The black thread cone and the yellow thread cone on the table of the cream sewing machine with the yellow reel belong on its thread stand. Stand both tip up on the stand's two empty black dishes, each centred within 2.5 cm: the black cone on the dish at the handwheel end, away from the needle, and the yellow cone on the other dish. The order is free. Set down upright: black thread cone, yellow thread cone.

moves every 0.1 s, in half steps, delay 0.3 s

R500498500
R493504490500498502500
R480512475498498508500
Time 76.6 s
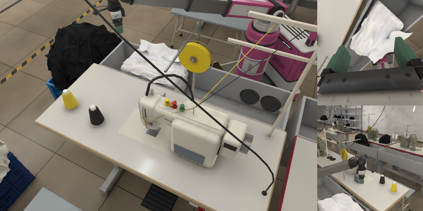C551 R436698555500600500472500596094e459656562

R463522456495496512500
R452530439495494516500
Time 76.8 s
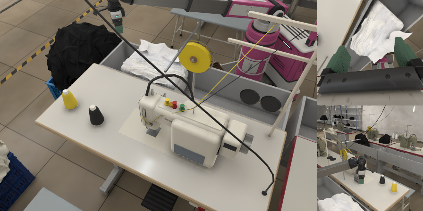C551 R436698554500600500472500596094e459656562

R444536428493494520500
R441540426493494522500
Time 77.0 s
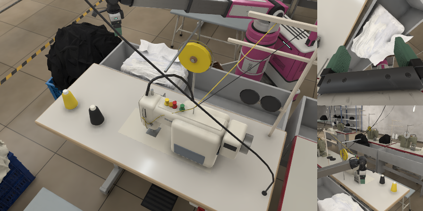C551 R433700551496600499471500596094e458657560

R439538424493492522500
R439538422493492522500
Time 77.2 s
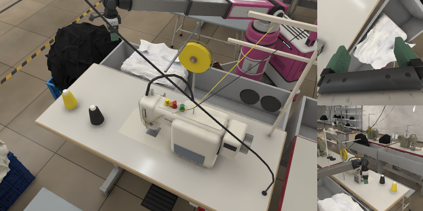C551 R428704543490599497468500595094e456660555

R439538424491494521500
R439538422491494521500
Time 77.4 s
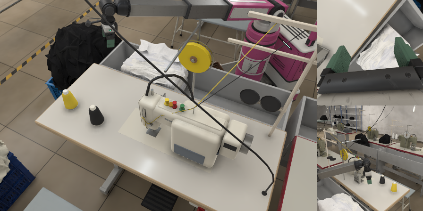C551 R422708535483598494466500594094e453665549

R441538422491492521500
R441538424491492521500
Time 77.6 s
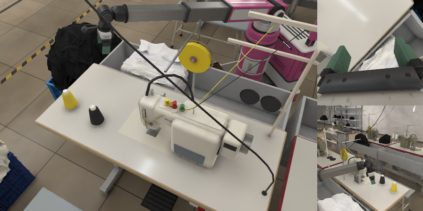C551 R415713526475596490463500593094e450669542

R441536424491494521500
R441538422491494521500
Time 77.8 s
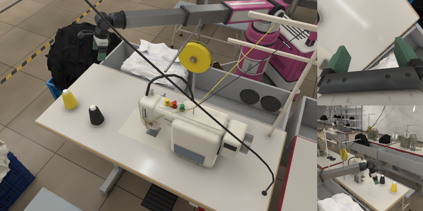C551 R409717518468594486461501592094e448674536

R441538424491494521500
R442534428491494519500
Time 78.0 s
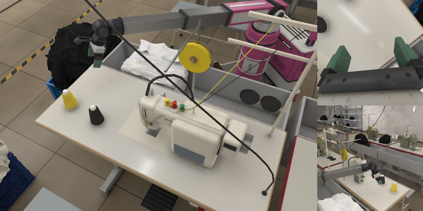C551 R403721509462591482458501591094e445680530

R448532435491496517500
R455526443493496516500
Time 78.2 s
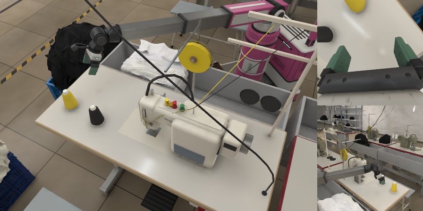C551 R397725501455587478456500590094e441685524

R465520456495496514500
R474514468495498510500
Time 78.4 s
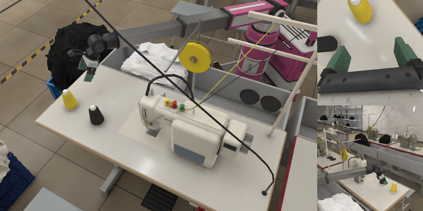C551 R391729493450583474455500589094e438691518

R485508481
R494500494498500502500
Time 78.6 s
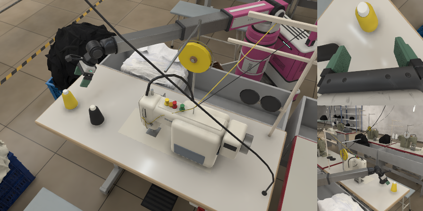C551 R386732487446579472453500588094e435695513

hold
hold
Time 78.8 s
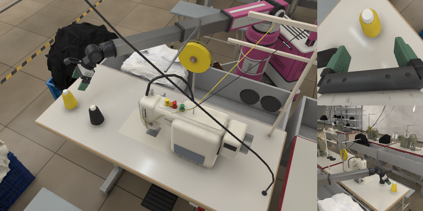C551 R384734484444577470453500588094e434698510

hold
hold
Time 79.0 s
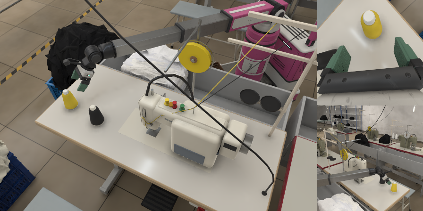C551 R384734483443577470453500588094e433699509

hold
R498496502
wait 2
R498500500
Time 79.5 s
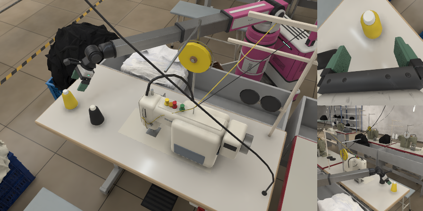C551 R384734483443577470453500588094e433699509

R482512493
R463526486
R447536479
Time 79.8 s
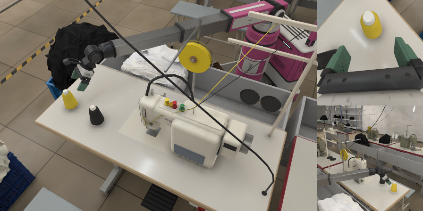C551 R383734483443577470453500588094e433699509

R441540474500500500488
R449538477
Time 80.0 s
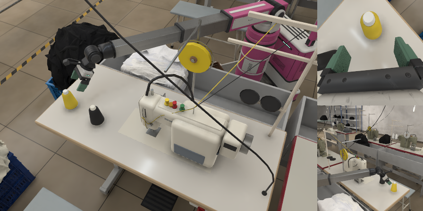C551 R382735483443577470453500588094e432700509

R459530483
R469520488
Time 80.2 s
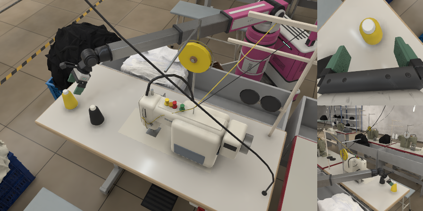C551 R377739480443577470453500588094e426703506

R475516490
R484510493
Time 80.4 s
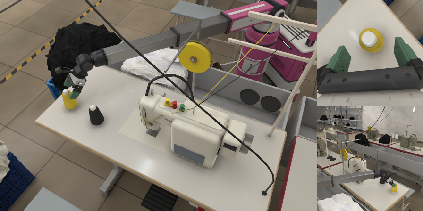C551 R371744477443577470453500588094e421707503

R492504498
hold
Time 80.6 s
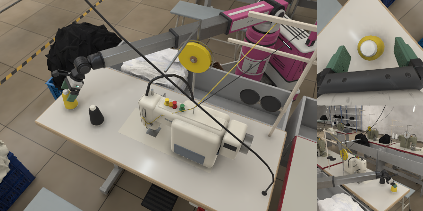C551 R367746476443577470453500588094e417710502

R500498502500500500460
R500498502500500500460
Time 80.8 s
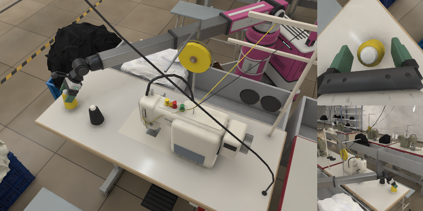C551 R365748475443577470453500588082e415711501

R500498502500500500460
R500498500500500500490
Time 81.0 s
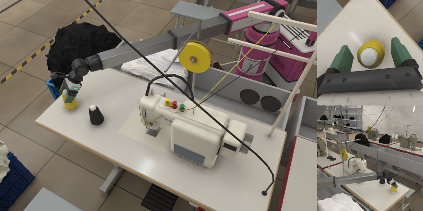C551 R365748474443577470453500588082e415711501

R500498500500500500490
R500498500500500500490
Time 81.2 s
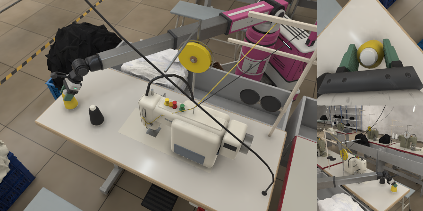C551 R365748475443577470453500588052e415711501

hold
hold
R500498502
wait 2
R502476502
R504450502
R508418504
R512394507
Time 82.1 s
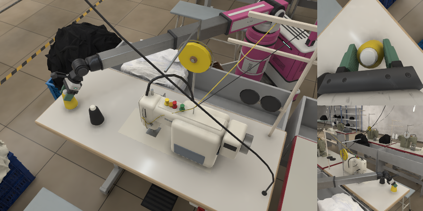C551 R365748475443577470453500588052e415711501

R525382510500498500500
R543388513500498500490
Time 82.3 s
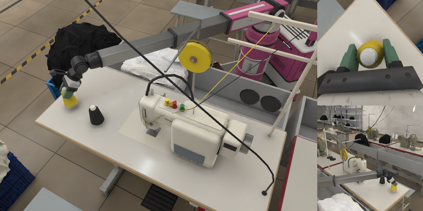C551 R366741475443577470453500588052e415707501

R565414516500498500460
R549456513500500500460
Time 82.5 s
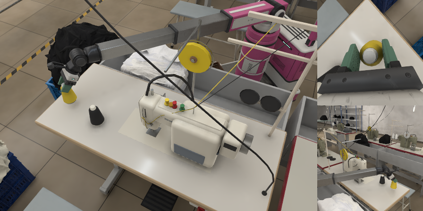C551 R367729476443577470453500588042e417697501

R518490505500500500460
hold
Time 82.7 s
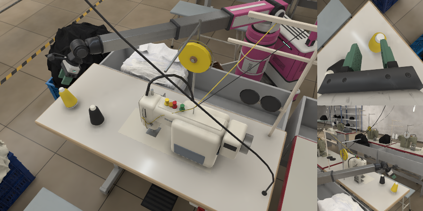C551 R373718477444577469452500588042e421686503

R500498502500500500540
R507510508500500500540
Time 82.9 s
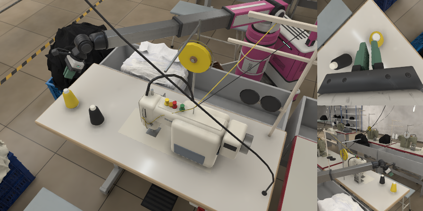C551 R377715478444577470452500588000e427681505

R515524515500500500540
R521542519500502500540
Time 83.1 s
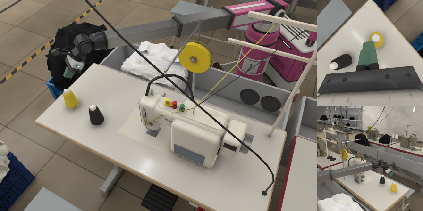C551 R377715478444577469452500588000e427681505

R524554526500502500540
R526556526500500500525
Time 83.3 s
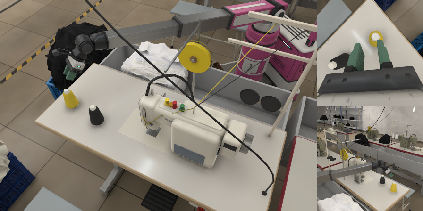C551 R378717479444577469452500588040e427682505

R525546524498500500500
R519536519
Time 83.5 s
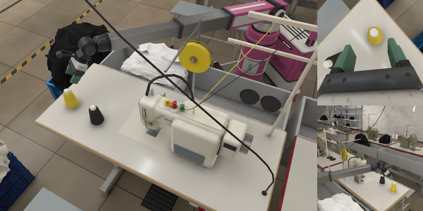C551 R381722481443577470453500588080e430686507

R513528515
R507514508
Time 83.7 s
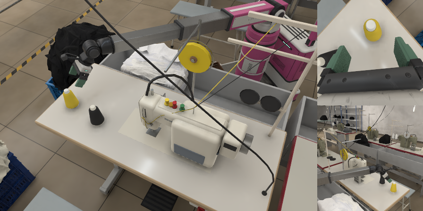C551 R383728484443577470453500588094e432692510

hold
hold
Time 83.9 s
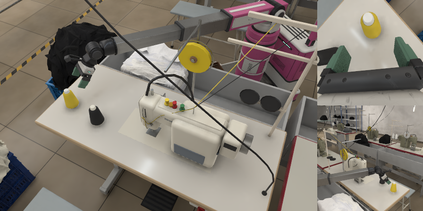C551 R385732486443576469453500588094e435696512

R479512491
R457528479
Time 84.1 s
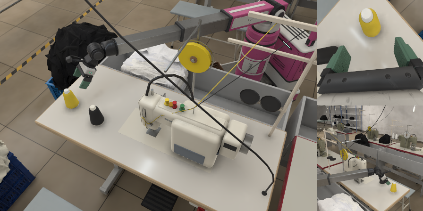C551 R386733487443576469453500588094e436698513

R442540470502502500500
R438544468502502500488
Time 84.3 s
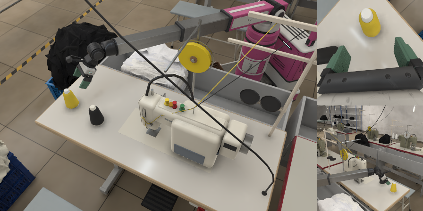C551 R386733486443577469453500588094e436698513

R442542470
R449534477
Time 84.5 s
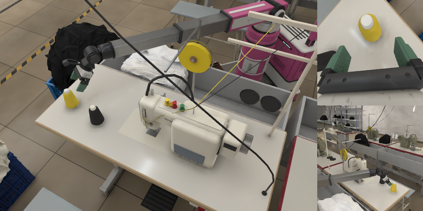C551 R380737483443577470453500588094e431701511

R463522484
R475516488
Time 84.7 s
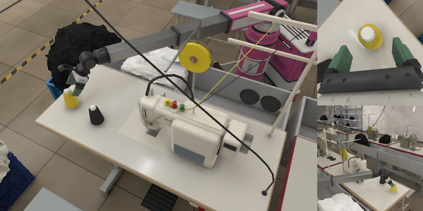C551 R373743480443577471454500589082e425705506

R486508495
hold
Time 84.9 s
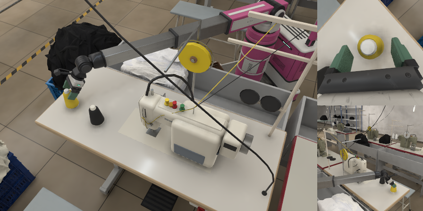C551 R368746477443577471454499589082e419709503

R500498502500500500460
R502498500500500500460
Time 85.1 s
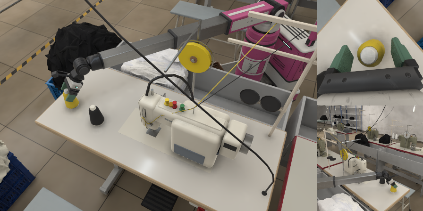C551 R366748476443577471454499589082e417711502

R500498500500500500460
R500498502500500500460
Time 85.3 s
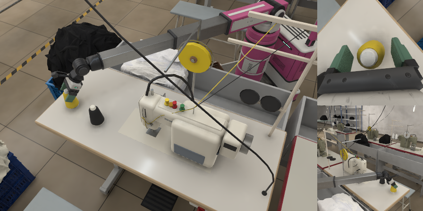C551 R366748476443577471454499589082e416711502

R500498502500500500490
R500498502500500500490
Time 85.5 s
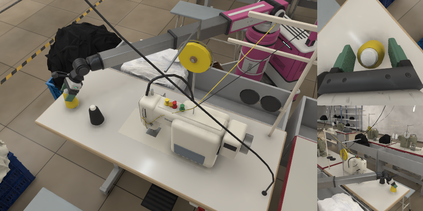C551 R366748476443577471454499589056e416711501

R500498500500500500490
hold
hold
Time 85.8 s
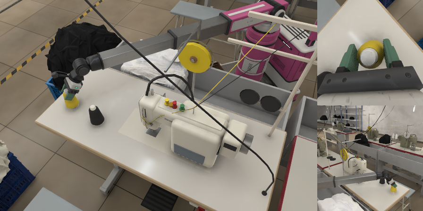C551 R366748476443577471454500589053e416711502

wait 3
R500498502
R500496502
R502480502
R504456502
R506426504
R508400504
R521384509
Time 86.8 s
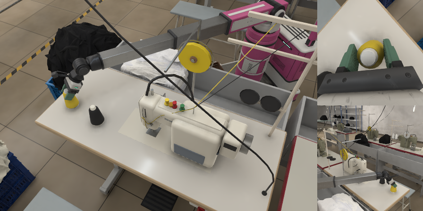C551 R366747476443577471454500589053e416710502

R537386512
R565402516
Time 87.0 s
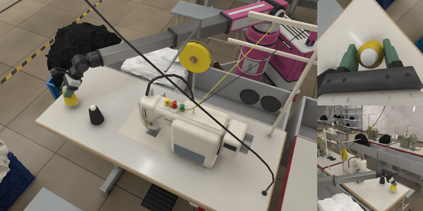C551 R367740476443577471454500589053e417704502

R591426520500498500500
R609454525500496500500
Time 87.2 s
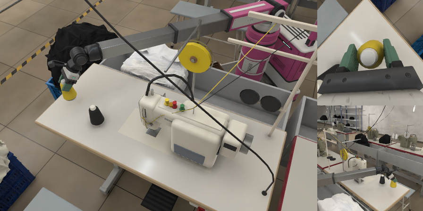C551 R369728477443577471454500589053e418693503

R617470525
R621480526500496500500
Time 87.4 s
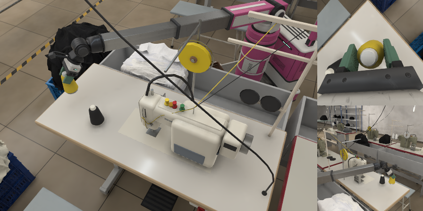C551 R375717478443577471454500589053e425683504

R621482524
R619480525500496500500
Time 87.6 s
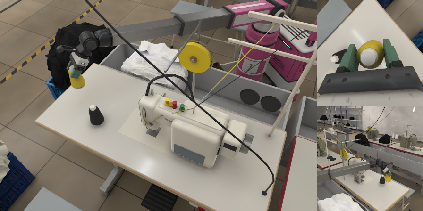C551 R386712481444577470452499588053e436678508

R619478525
R621480528498496500500
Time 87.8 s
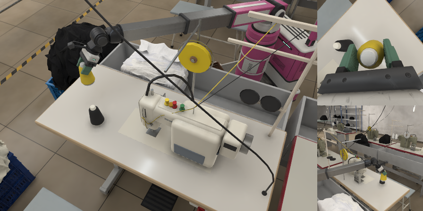C551 R399710484444577469451499587053e448676511

R621482526
R619482525500496500500
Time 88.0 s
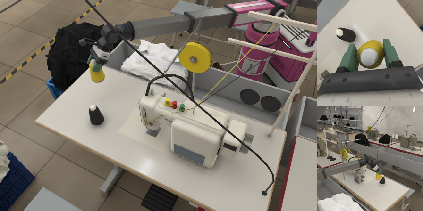C551 R412708487444577469450499587053e461675514

R619480523500496500500
R619480525500496498500
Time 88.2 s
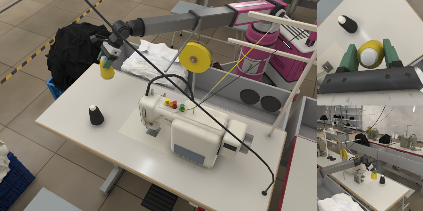C551 R425706490444577468449500586053e473674518

R621482526500496498500
R621480526500494500500
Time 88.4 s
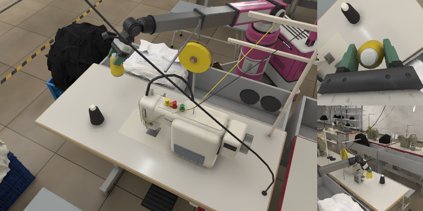C551 R438704493445576467448500585053e486672522

R619480525500494500500
R619482523500494500500
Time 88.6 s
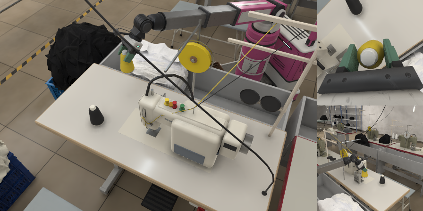C551 R451702496446577466447500585053e498671525

R621482522500494500500
R621482516500494500500
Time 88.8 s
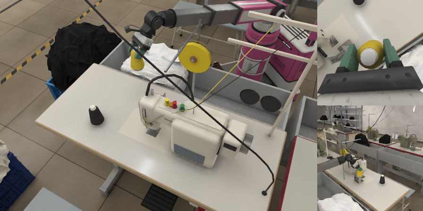C551 R464700499446577465445500584053e511669529

R620482510500492500500
R620482500500490500500
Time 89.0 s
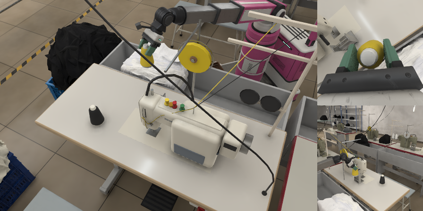C551 R477698502447577464443500582053e523668533

R621482492500490498500
R622482480500488498500
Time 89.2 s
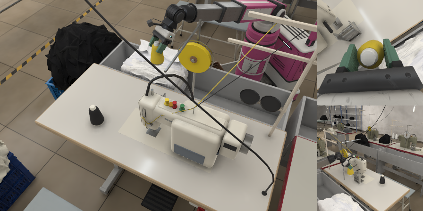C551 R490697504448577463442499581053e535667536

R620484473500486500500
R617486463498484500500
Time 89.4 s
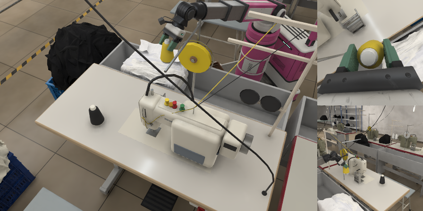C551 R503695504449577461439499579053e547666538

R615484455498484500500
R612486447500484500500
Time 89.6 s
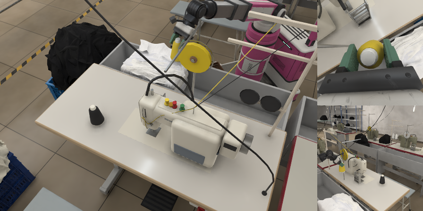C551 R517693503451577459436499577053e559665537

R610486443500482498500
R608486439500480498500
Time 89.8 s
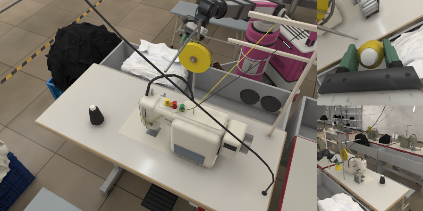C551 R530692499453577456431500573053e569664536

R606486437500480500500
R606486437500482500500
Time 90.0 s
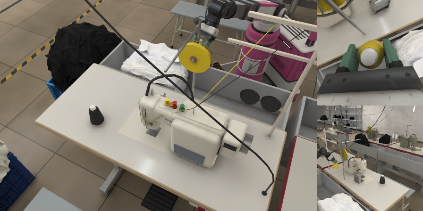C551 R542691494455577454427499569053e580663533

R606486437498482500500
R606486435498480498500
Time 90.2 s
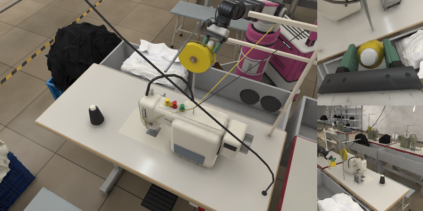C551 R554689488459577451423500564053e589662529

R604488432500480498500
R593490422500482500500
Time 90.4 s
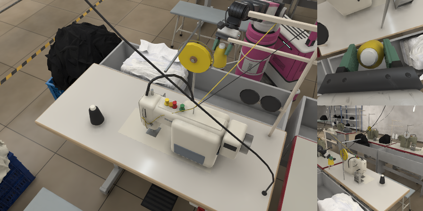C551 R566688481462577449419499558053e598661525

R578492409498484500500
R547496395498486500500
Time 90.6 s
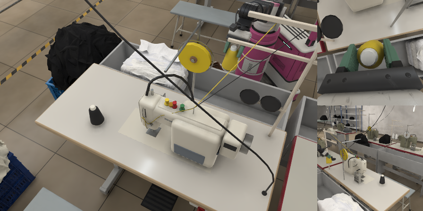C551 R578687474466577446415500553053e606660520

R515502389500490500500
R488508399500494498500
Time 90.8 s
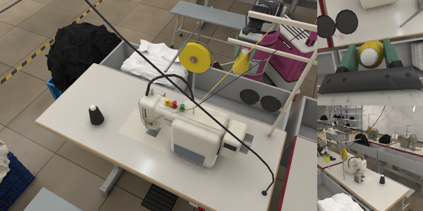C551 R589686467470577444412499547053e614659514

R475506416
R474504438
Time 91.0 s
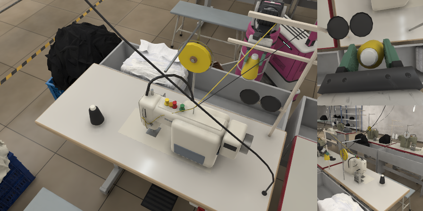C551 R595686456472577442409499542053e618659505

R479504457
R485500477
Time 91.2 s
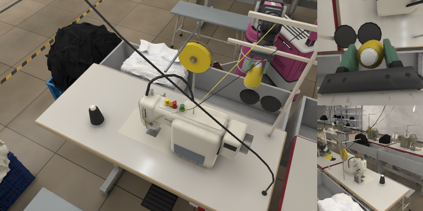C551 R595688445474577442408499540053e617660494

hold
hold
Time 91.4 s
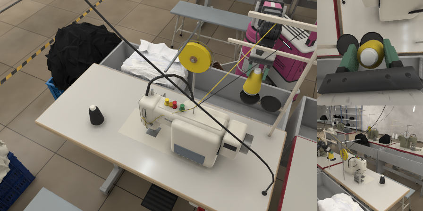C551 R592689437474577441408500540053e614660487

R500496502
hold
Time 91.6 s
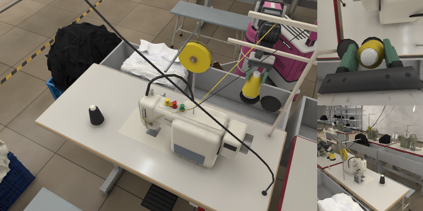C551 R591689434474577441408500540053e613660484

R500500500
R500504498
R500504496
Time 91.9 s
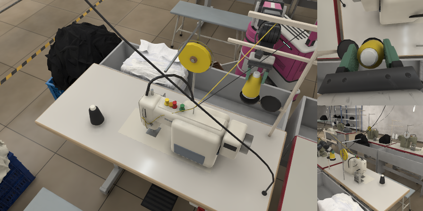C551 R591689434474577441408500540053e612660484

R502504498
R502506498
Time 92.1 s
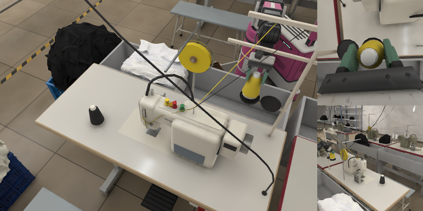C551 R591689434474577441408500540053e613661484

R500506500
R498504500
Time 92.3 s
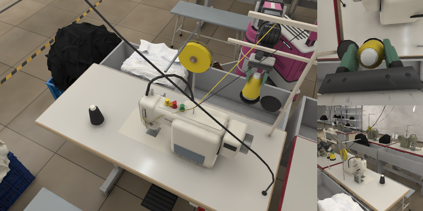C551 R591690433474577441408500540053e613661484

R498504502
R500506502
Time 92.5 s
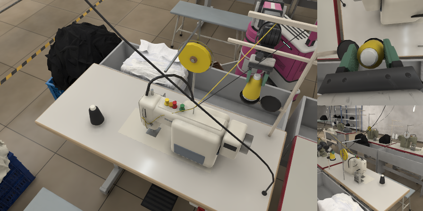C551 R591691433474577441408500540053e613662483

R500504502
R498502502
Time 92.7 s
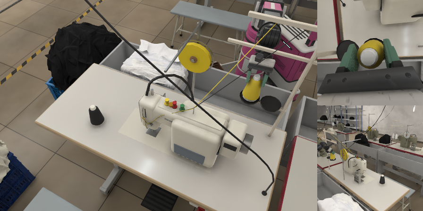C551 R591692433474577441408500540053e613663483

R498496502
hold
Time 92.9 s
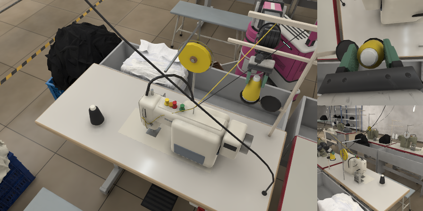C551 R592693433474577441408500540053e613664483

hold
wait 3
R500498502500500500513
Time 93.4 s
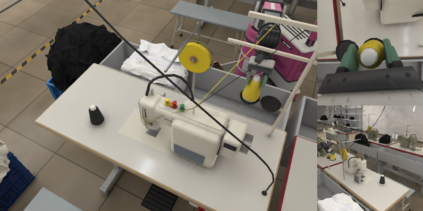C551 R591693433474577441408500540053e613664483

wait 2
R498496502
hold
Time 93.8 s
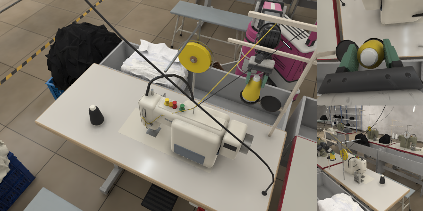C551 R592693433474577441408500540063e613664483

hold
R508492525
R519484549
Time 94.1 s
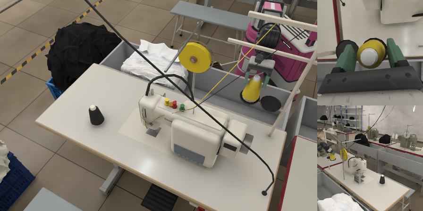C551 R591693433474577441408500540066e613664483

R531478574
R535476588
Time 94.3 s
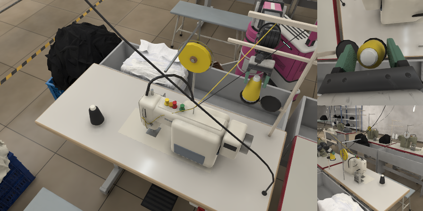C551 R592693433474577441408500540066e613664483

R518478601500502502500
R487486603500506500529
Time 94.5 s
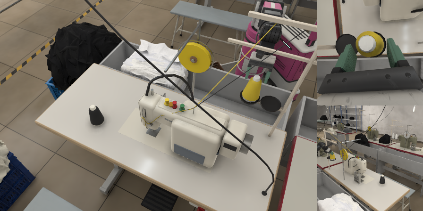C551 R594691439474577441408500540066e615663488

R450498589500512500500
R419510573500516500500
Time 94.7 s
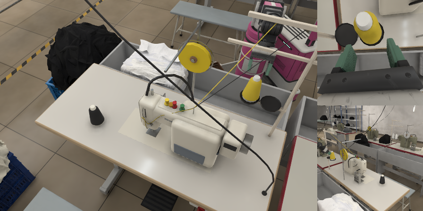C551 R598689450474577441408500540066e619661497

R404516562500516500500
R400518560500516500500
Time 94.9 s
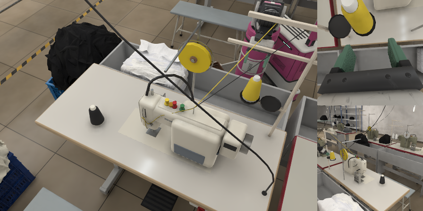C551 R595688460472577442410500543086e619660507

R400518558500516500500
R400516558500518500500
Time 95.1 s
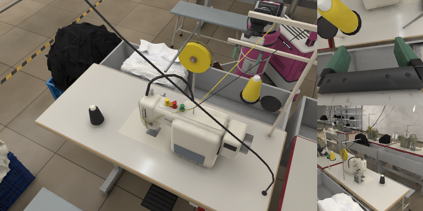C551 R586689467469577444412500548094e613662514

R400516558500518500500
R400516558502516500500
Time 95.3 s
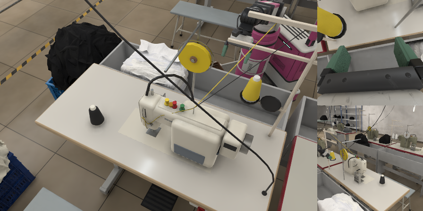C551 R575692473466577446415500553094e606664518

R400516558502516500500
R400518556500516502500
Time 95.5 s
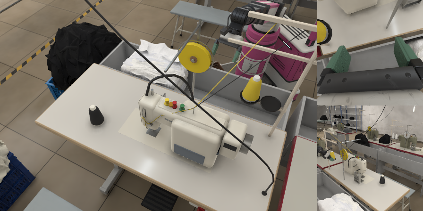C551 R564693479463577448419500558094e598665522

R399518552500516502500
R397518548500516500500
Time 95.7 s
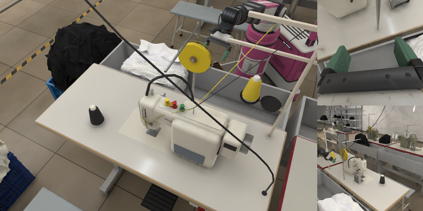C551 R553695485460577450422500563094e590667526

R393520539500514500500
R392524531500514500500
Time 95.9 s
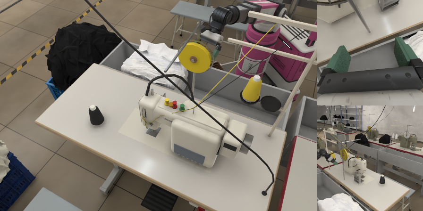C551 R543698491457577453426500567094e581669530

R391524519500512500500
R389526509500510500500
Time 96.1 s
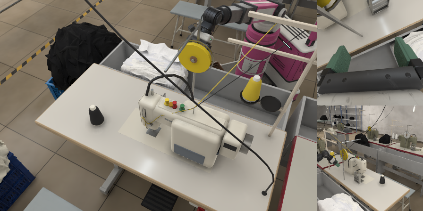C551 R531700495454577455430500571094e573670533

R390526497500508502500
R391528487502508502500
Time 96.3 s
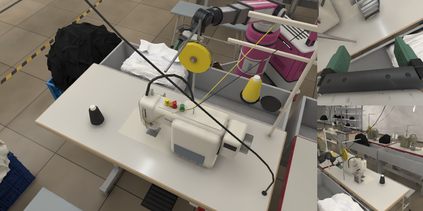C551 R520703498452577457433500574094e563673535

R395528477502506500500
R396528469500506500500
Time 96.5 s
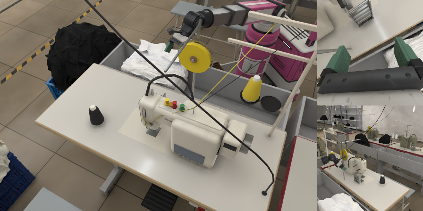C551 R508706498451577459436500577094e553675534

R398530462
R403530454
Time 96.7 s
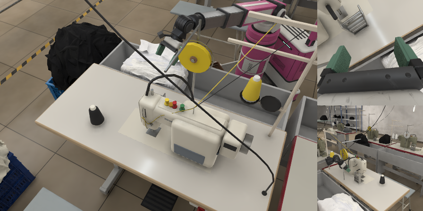C551 R496709496449577460438499578094e542678531

R405530452500502500500
R403528454
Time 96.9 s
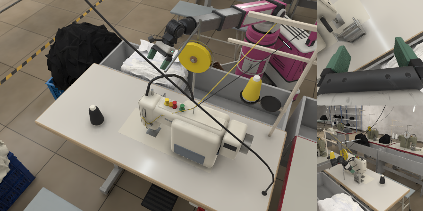C551 R485713492449577461439500579094e532680527

R403530454500502500500
R403528452
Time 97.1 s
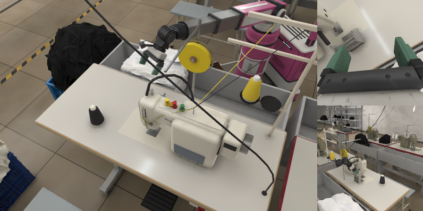C551 R475716486449577461439499579094e522683521

R403528452
R405530452500502500500
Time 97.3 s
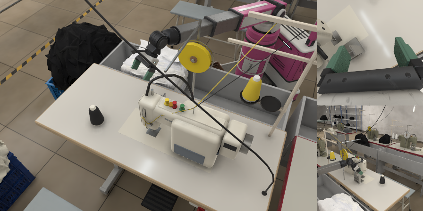C551 R464720481449577462440499580094e512686516

R405528452
R407528454
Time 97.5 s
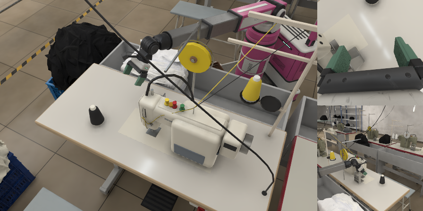C551 R454723475448577462440499580094e502689510

R416526461
R430520466
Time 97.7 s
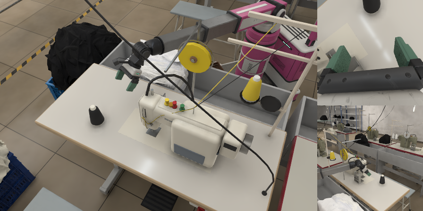C551 R444726470448577463441499581094e492692504

R447514475498502500500
R463510484
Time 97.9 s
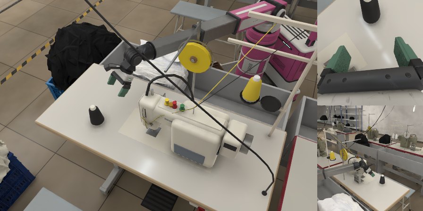C551 R434730465448577463441499581094e482695498

R480504493
hold
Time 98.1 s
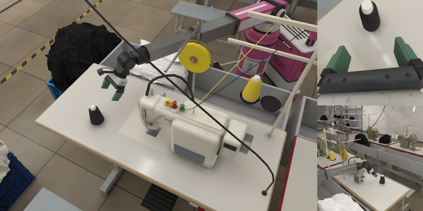C551 R427732461448577463441499581094e474697494

hold
hold
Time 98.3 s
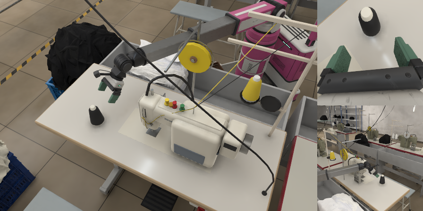C551 R424733459448577462442500581094e470698492

R481512489
R461528476
R446538465
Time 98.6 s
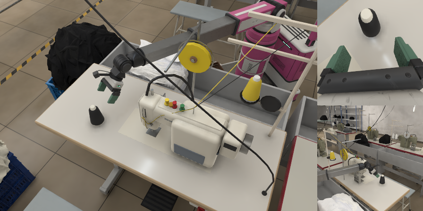C551 R424733459448577462442500581094e470698492

R442540460500500502488
R446540465
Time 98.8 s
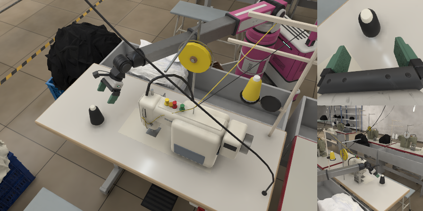C551 R422734458448577462442500581094e468699491

R456534471
R467522480
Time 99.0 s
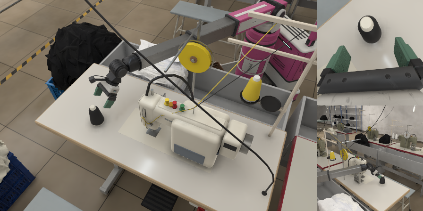C551 R417739454448577463442500581094e463703487

R477516485
R488508493
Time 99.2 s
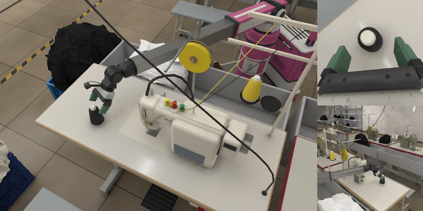C551 R411743450447576463442499581082e457708482

hold
R500498502500500500460
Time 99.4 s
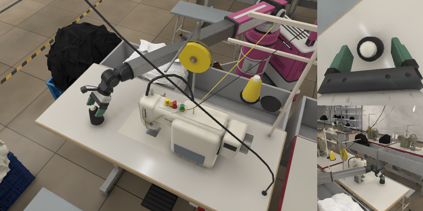C551 R407746447447576463442499581082e453710480

R500498502500500500460
R500498500500500500460
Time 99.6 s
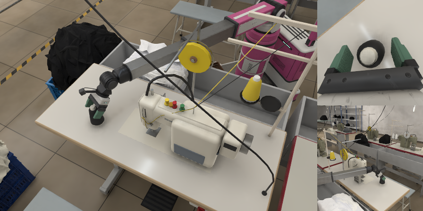C551 R406748446447576463442499581082e452711479

R500496500500500500460
R500496502500500500490
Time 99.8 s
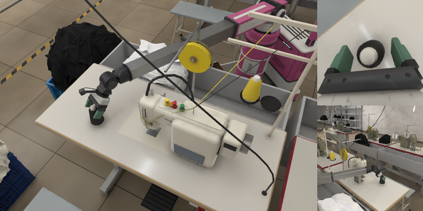C551 R406748446447576463442499581082e452712479

R500496502500500500490
R500496502500500500490
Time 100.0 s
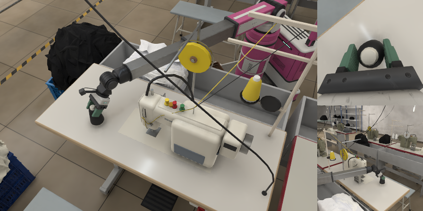C551 R406748446447576463442499581052e452712479

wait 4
R502476502
R504450504
R506418506
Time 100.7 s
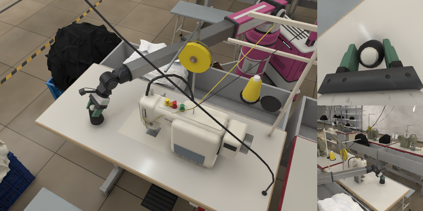C551 R406748446447576463442499581052e452711478

R507396508
R519388513
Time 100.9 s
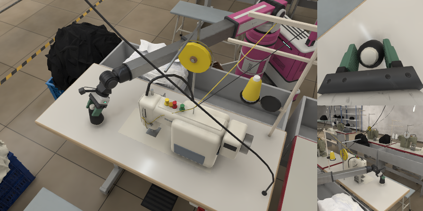C551 R406745446447576463442499581052e452710479

R535390520
R558408534
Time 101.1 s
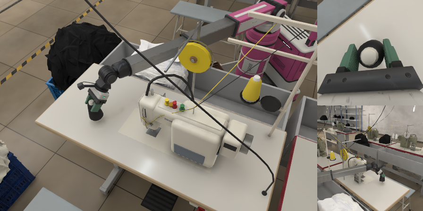C551 R407735447447576463442499581052e453703479

R579428545
R593450552500498500500
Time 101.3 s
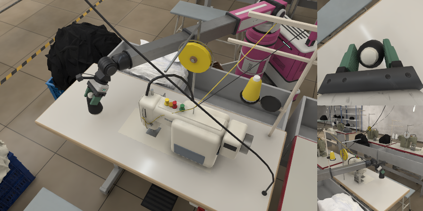C551 R409724448447576463442499581052e454692480

R601468554
R603476557
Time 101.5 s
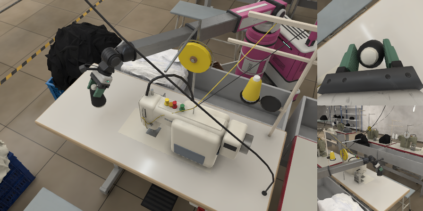C551 R416715452447576463442499581052e460683483

R603476557500498500500
R603478557
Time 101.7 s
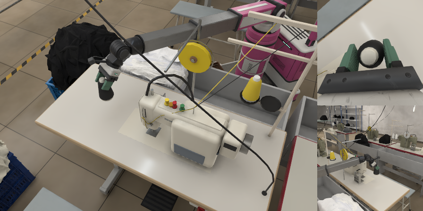C551 R426710458448577463441499581052e470678489

R603480557
R603478557500498500500
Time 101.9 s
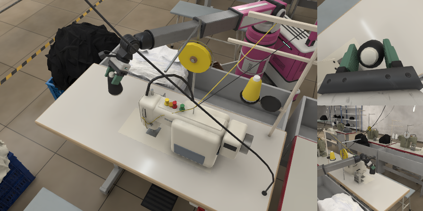C551 R438708464447576462441499581052e480676495

R603476557
R603478557500498498500
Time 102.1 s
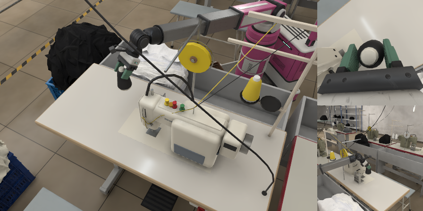C551 R449706471448577462440499580052e491674502

R601478556
R601478556500498500500
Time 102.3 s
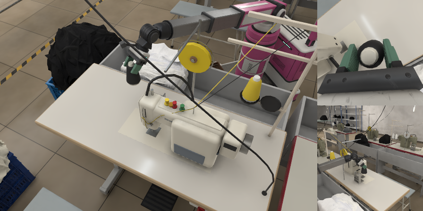C551 R460704477448576462440499580052e502673508

R603478555500496500500
R607478547
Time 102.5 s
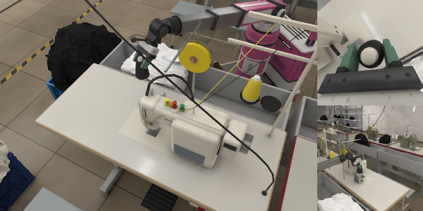C551 R471702483449577462439499579052e513671515

R610478539500496500500
R612480529500494500500
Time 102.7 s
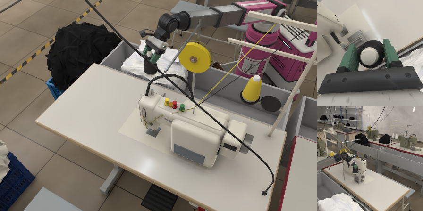C551 R482700489449577461439499579052e523669521

R615480519498492500500
R616482505500490500500
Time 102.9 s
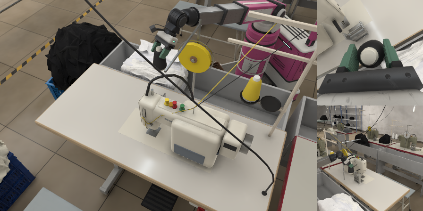C551 R493697494449577461438499578052e534668527

R617482491500488500500
R614484479500486500500
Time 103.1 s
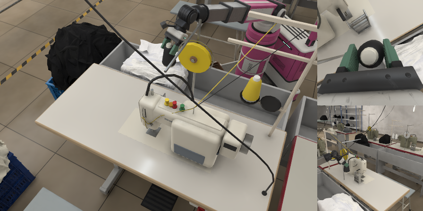C551 R506695497450577459436499577052e545666531

R612484469500486498500
R611484457500484498500
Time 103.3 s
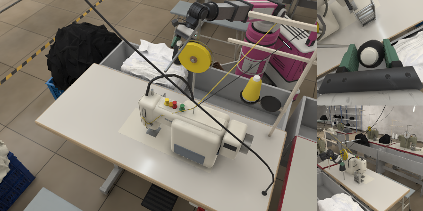C551 R518693498452576457433499574052e557665534

R607488449498484500500
R604490442498482500500
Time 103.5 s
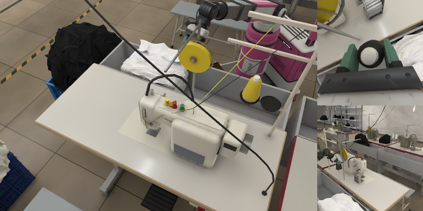C551 R531692495454576455429499570052e567664534

R602488440500482500500
R602488438500482500500
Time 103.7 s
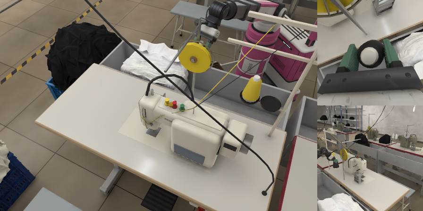C551 R543691490457577453425499566052e577663531

R604488438500482500500
R604488440500482498500
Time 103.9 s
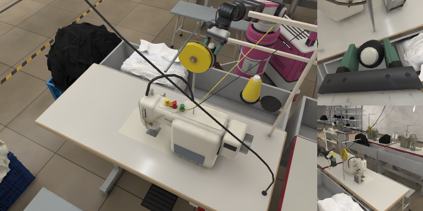C551 R555690484460576450421499561052e586663528

R602488440498482498500
R602490440498480500500
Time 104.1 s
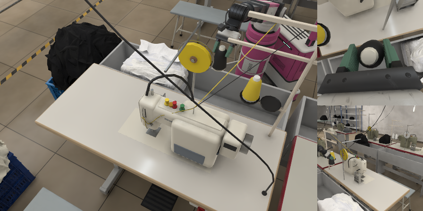C551 R566689478463576447417499556052e595662524

R602488438500480500500
R602488438500482498500
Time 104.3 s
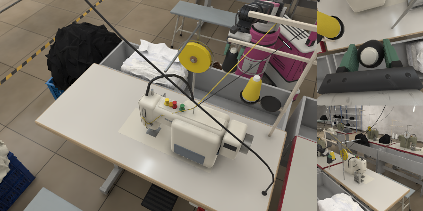C551 R578688472467577445414499551052e604661519

R600490434500482498500
R589494423498482500500
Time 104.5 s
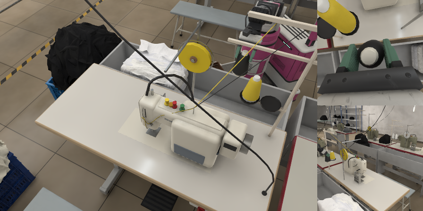C551 R589687466470576443410499545052e612660515

R574498410498484500500
R546504401500488500500
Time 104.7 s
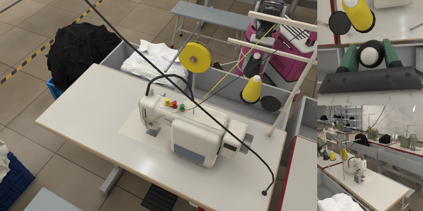C551 R600686459475577441408499539052e620659510

R521510395500492500500
R498512404
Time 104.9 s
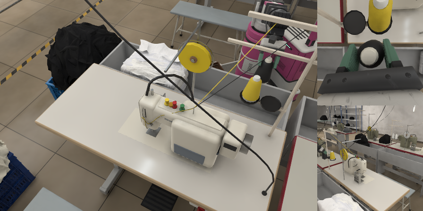C551 R610686451478576439406499533052e627659504

R487512421500496498500
R482510443
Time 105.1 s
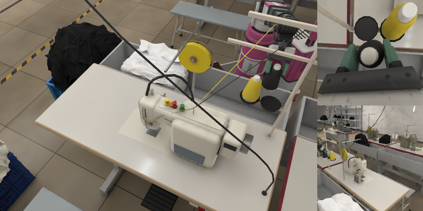C551 R615687440480577439404499529052e631659494

R485506459
R491502479
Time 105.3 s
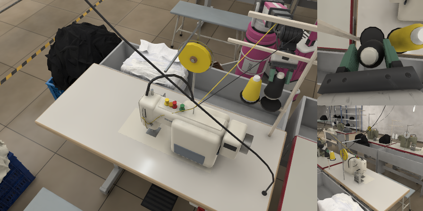C551 R614689429481577439404499528052e631660484

hold
hold
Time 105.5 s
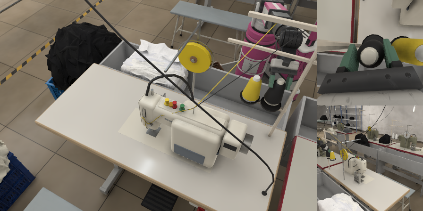C551 R613691424482577438404500527052e629661477

hold
hold
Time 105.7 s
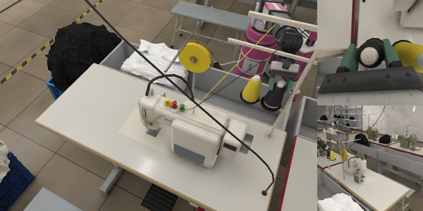C551 R612691422482577438404500527052e628662474

R498498502
R496500504498500502500
R496504504
R496504504
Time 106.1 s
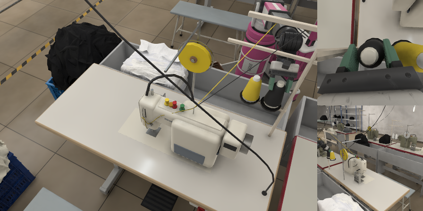C551 R612691422482577438404499527052e628662474

R496504502
R498502502
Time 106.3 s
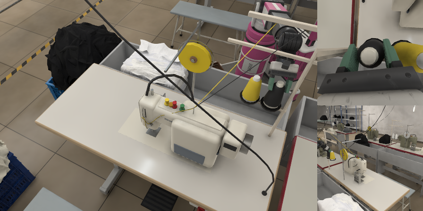C551 R612692422482576438404499527052e628662475

R500502502
R500502502
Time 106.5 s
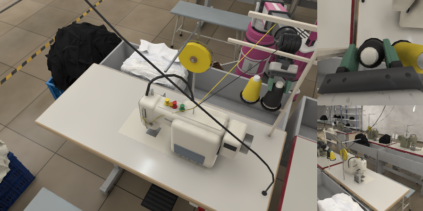C551 R612692422482576438404499527052e628663475

R498496502
hold
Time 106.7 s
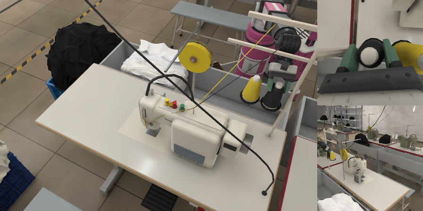C551 R612693422482576438404499527052e628664475

hold
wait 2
R500496502
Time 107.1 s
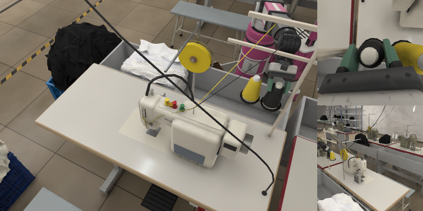C551 R612693422482576438404499527052e628664475

R500498502500500500511
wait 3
R498496502
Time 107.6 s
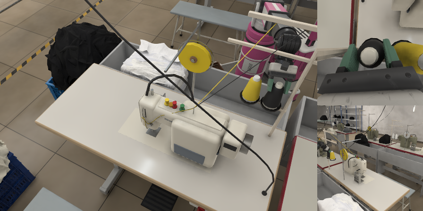C551 R612693422482576438404499527052e628664475

hold
hold
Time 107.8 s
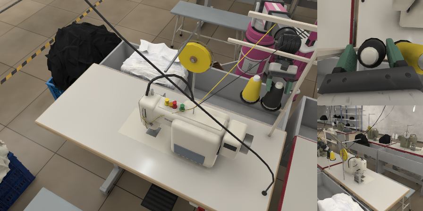C551 R612693422482576438404499527063e628664475

R506490526
R517480553
R525472582
R528468594500500500531
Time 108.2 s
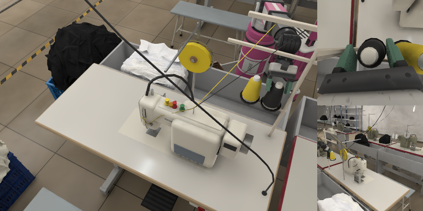C551 R612693422482576438404499527063e628664475

R528468594
R525472584
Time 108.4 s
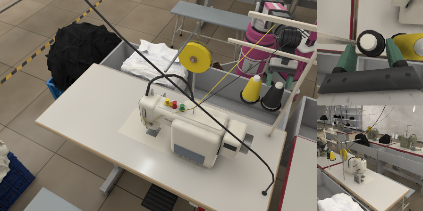C551 R614690429482576438404499527063e629663480

R520476567
R513484549
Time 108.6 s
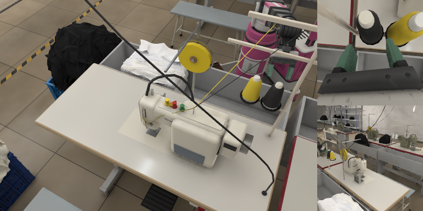C551 R617687440481576438404499527065e632660490

R506490526
R501494510
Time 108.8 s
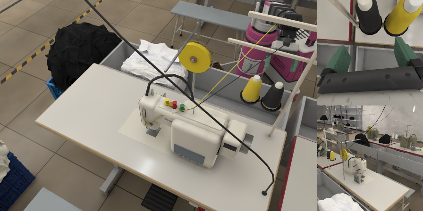C551 R620685448481576438404499527094e635658499

hold
hold
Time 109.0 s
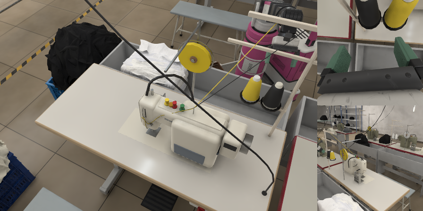C551 R621683453481576438404499527094e637657504

R498498502
hold
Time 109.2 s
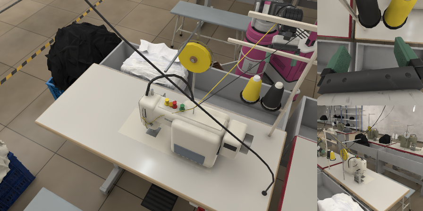C551 R621683453481576438404499527094e637657505

hold
hold
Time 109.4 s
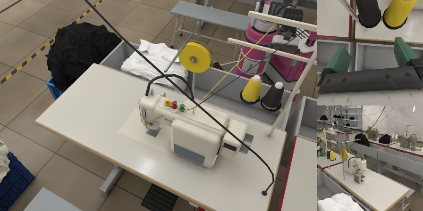C551 R621683453481576438404499527094e637657505

hold
hold
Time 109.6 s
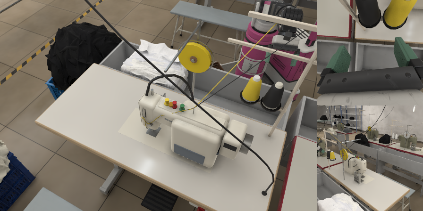C551 R621683453481576438404499527094e637657505

hold
hold
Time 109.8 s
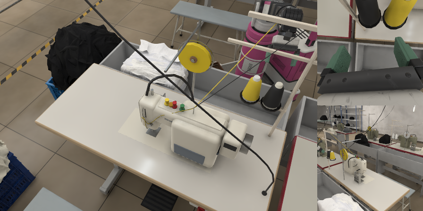C551 R621683453481576438404499527094e637657505

done
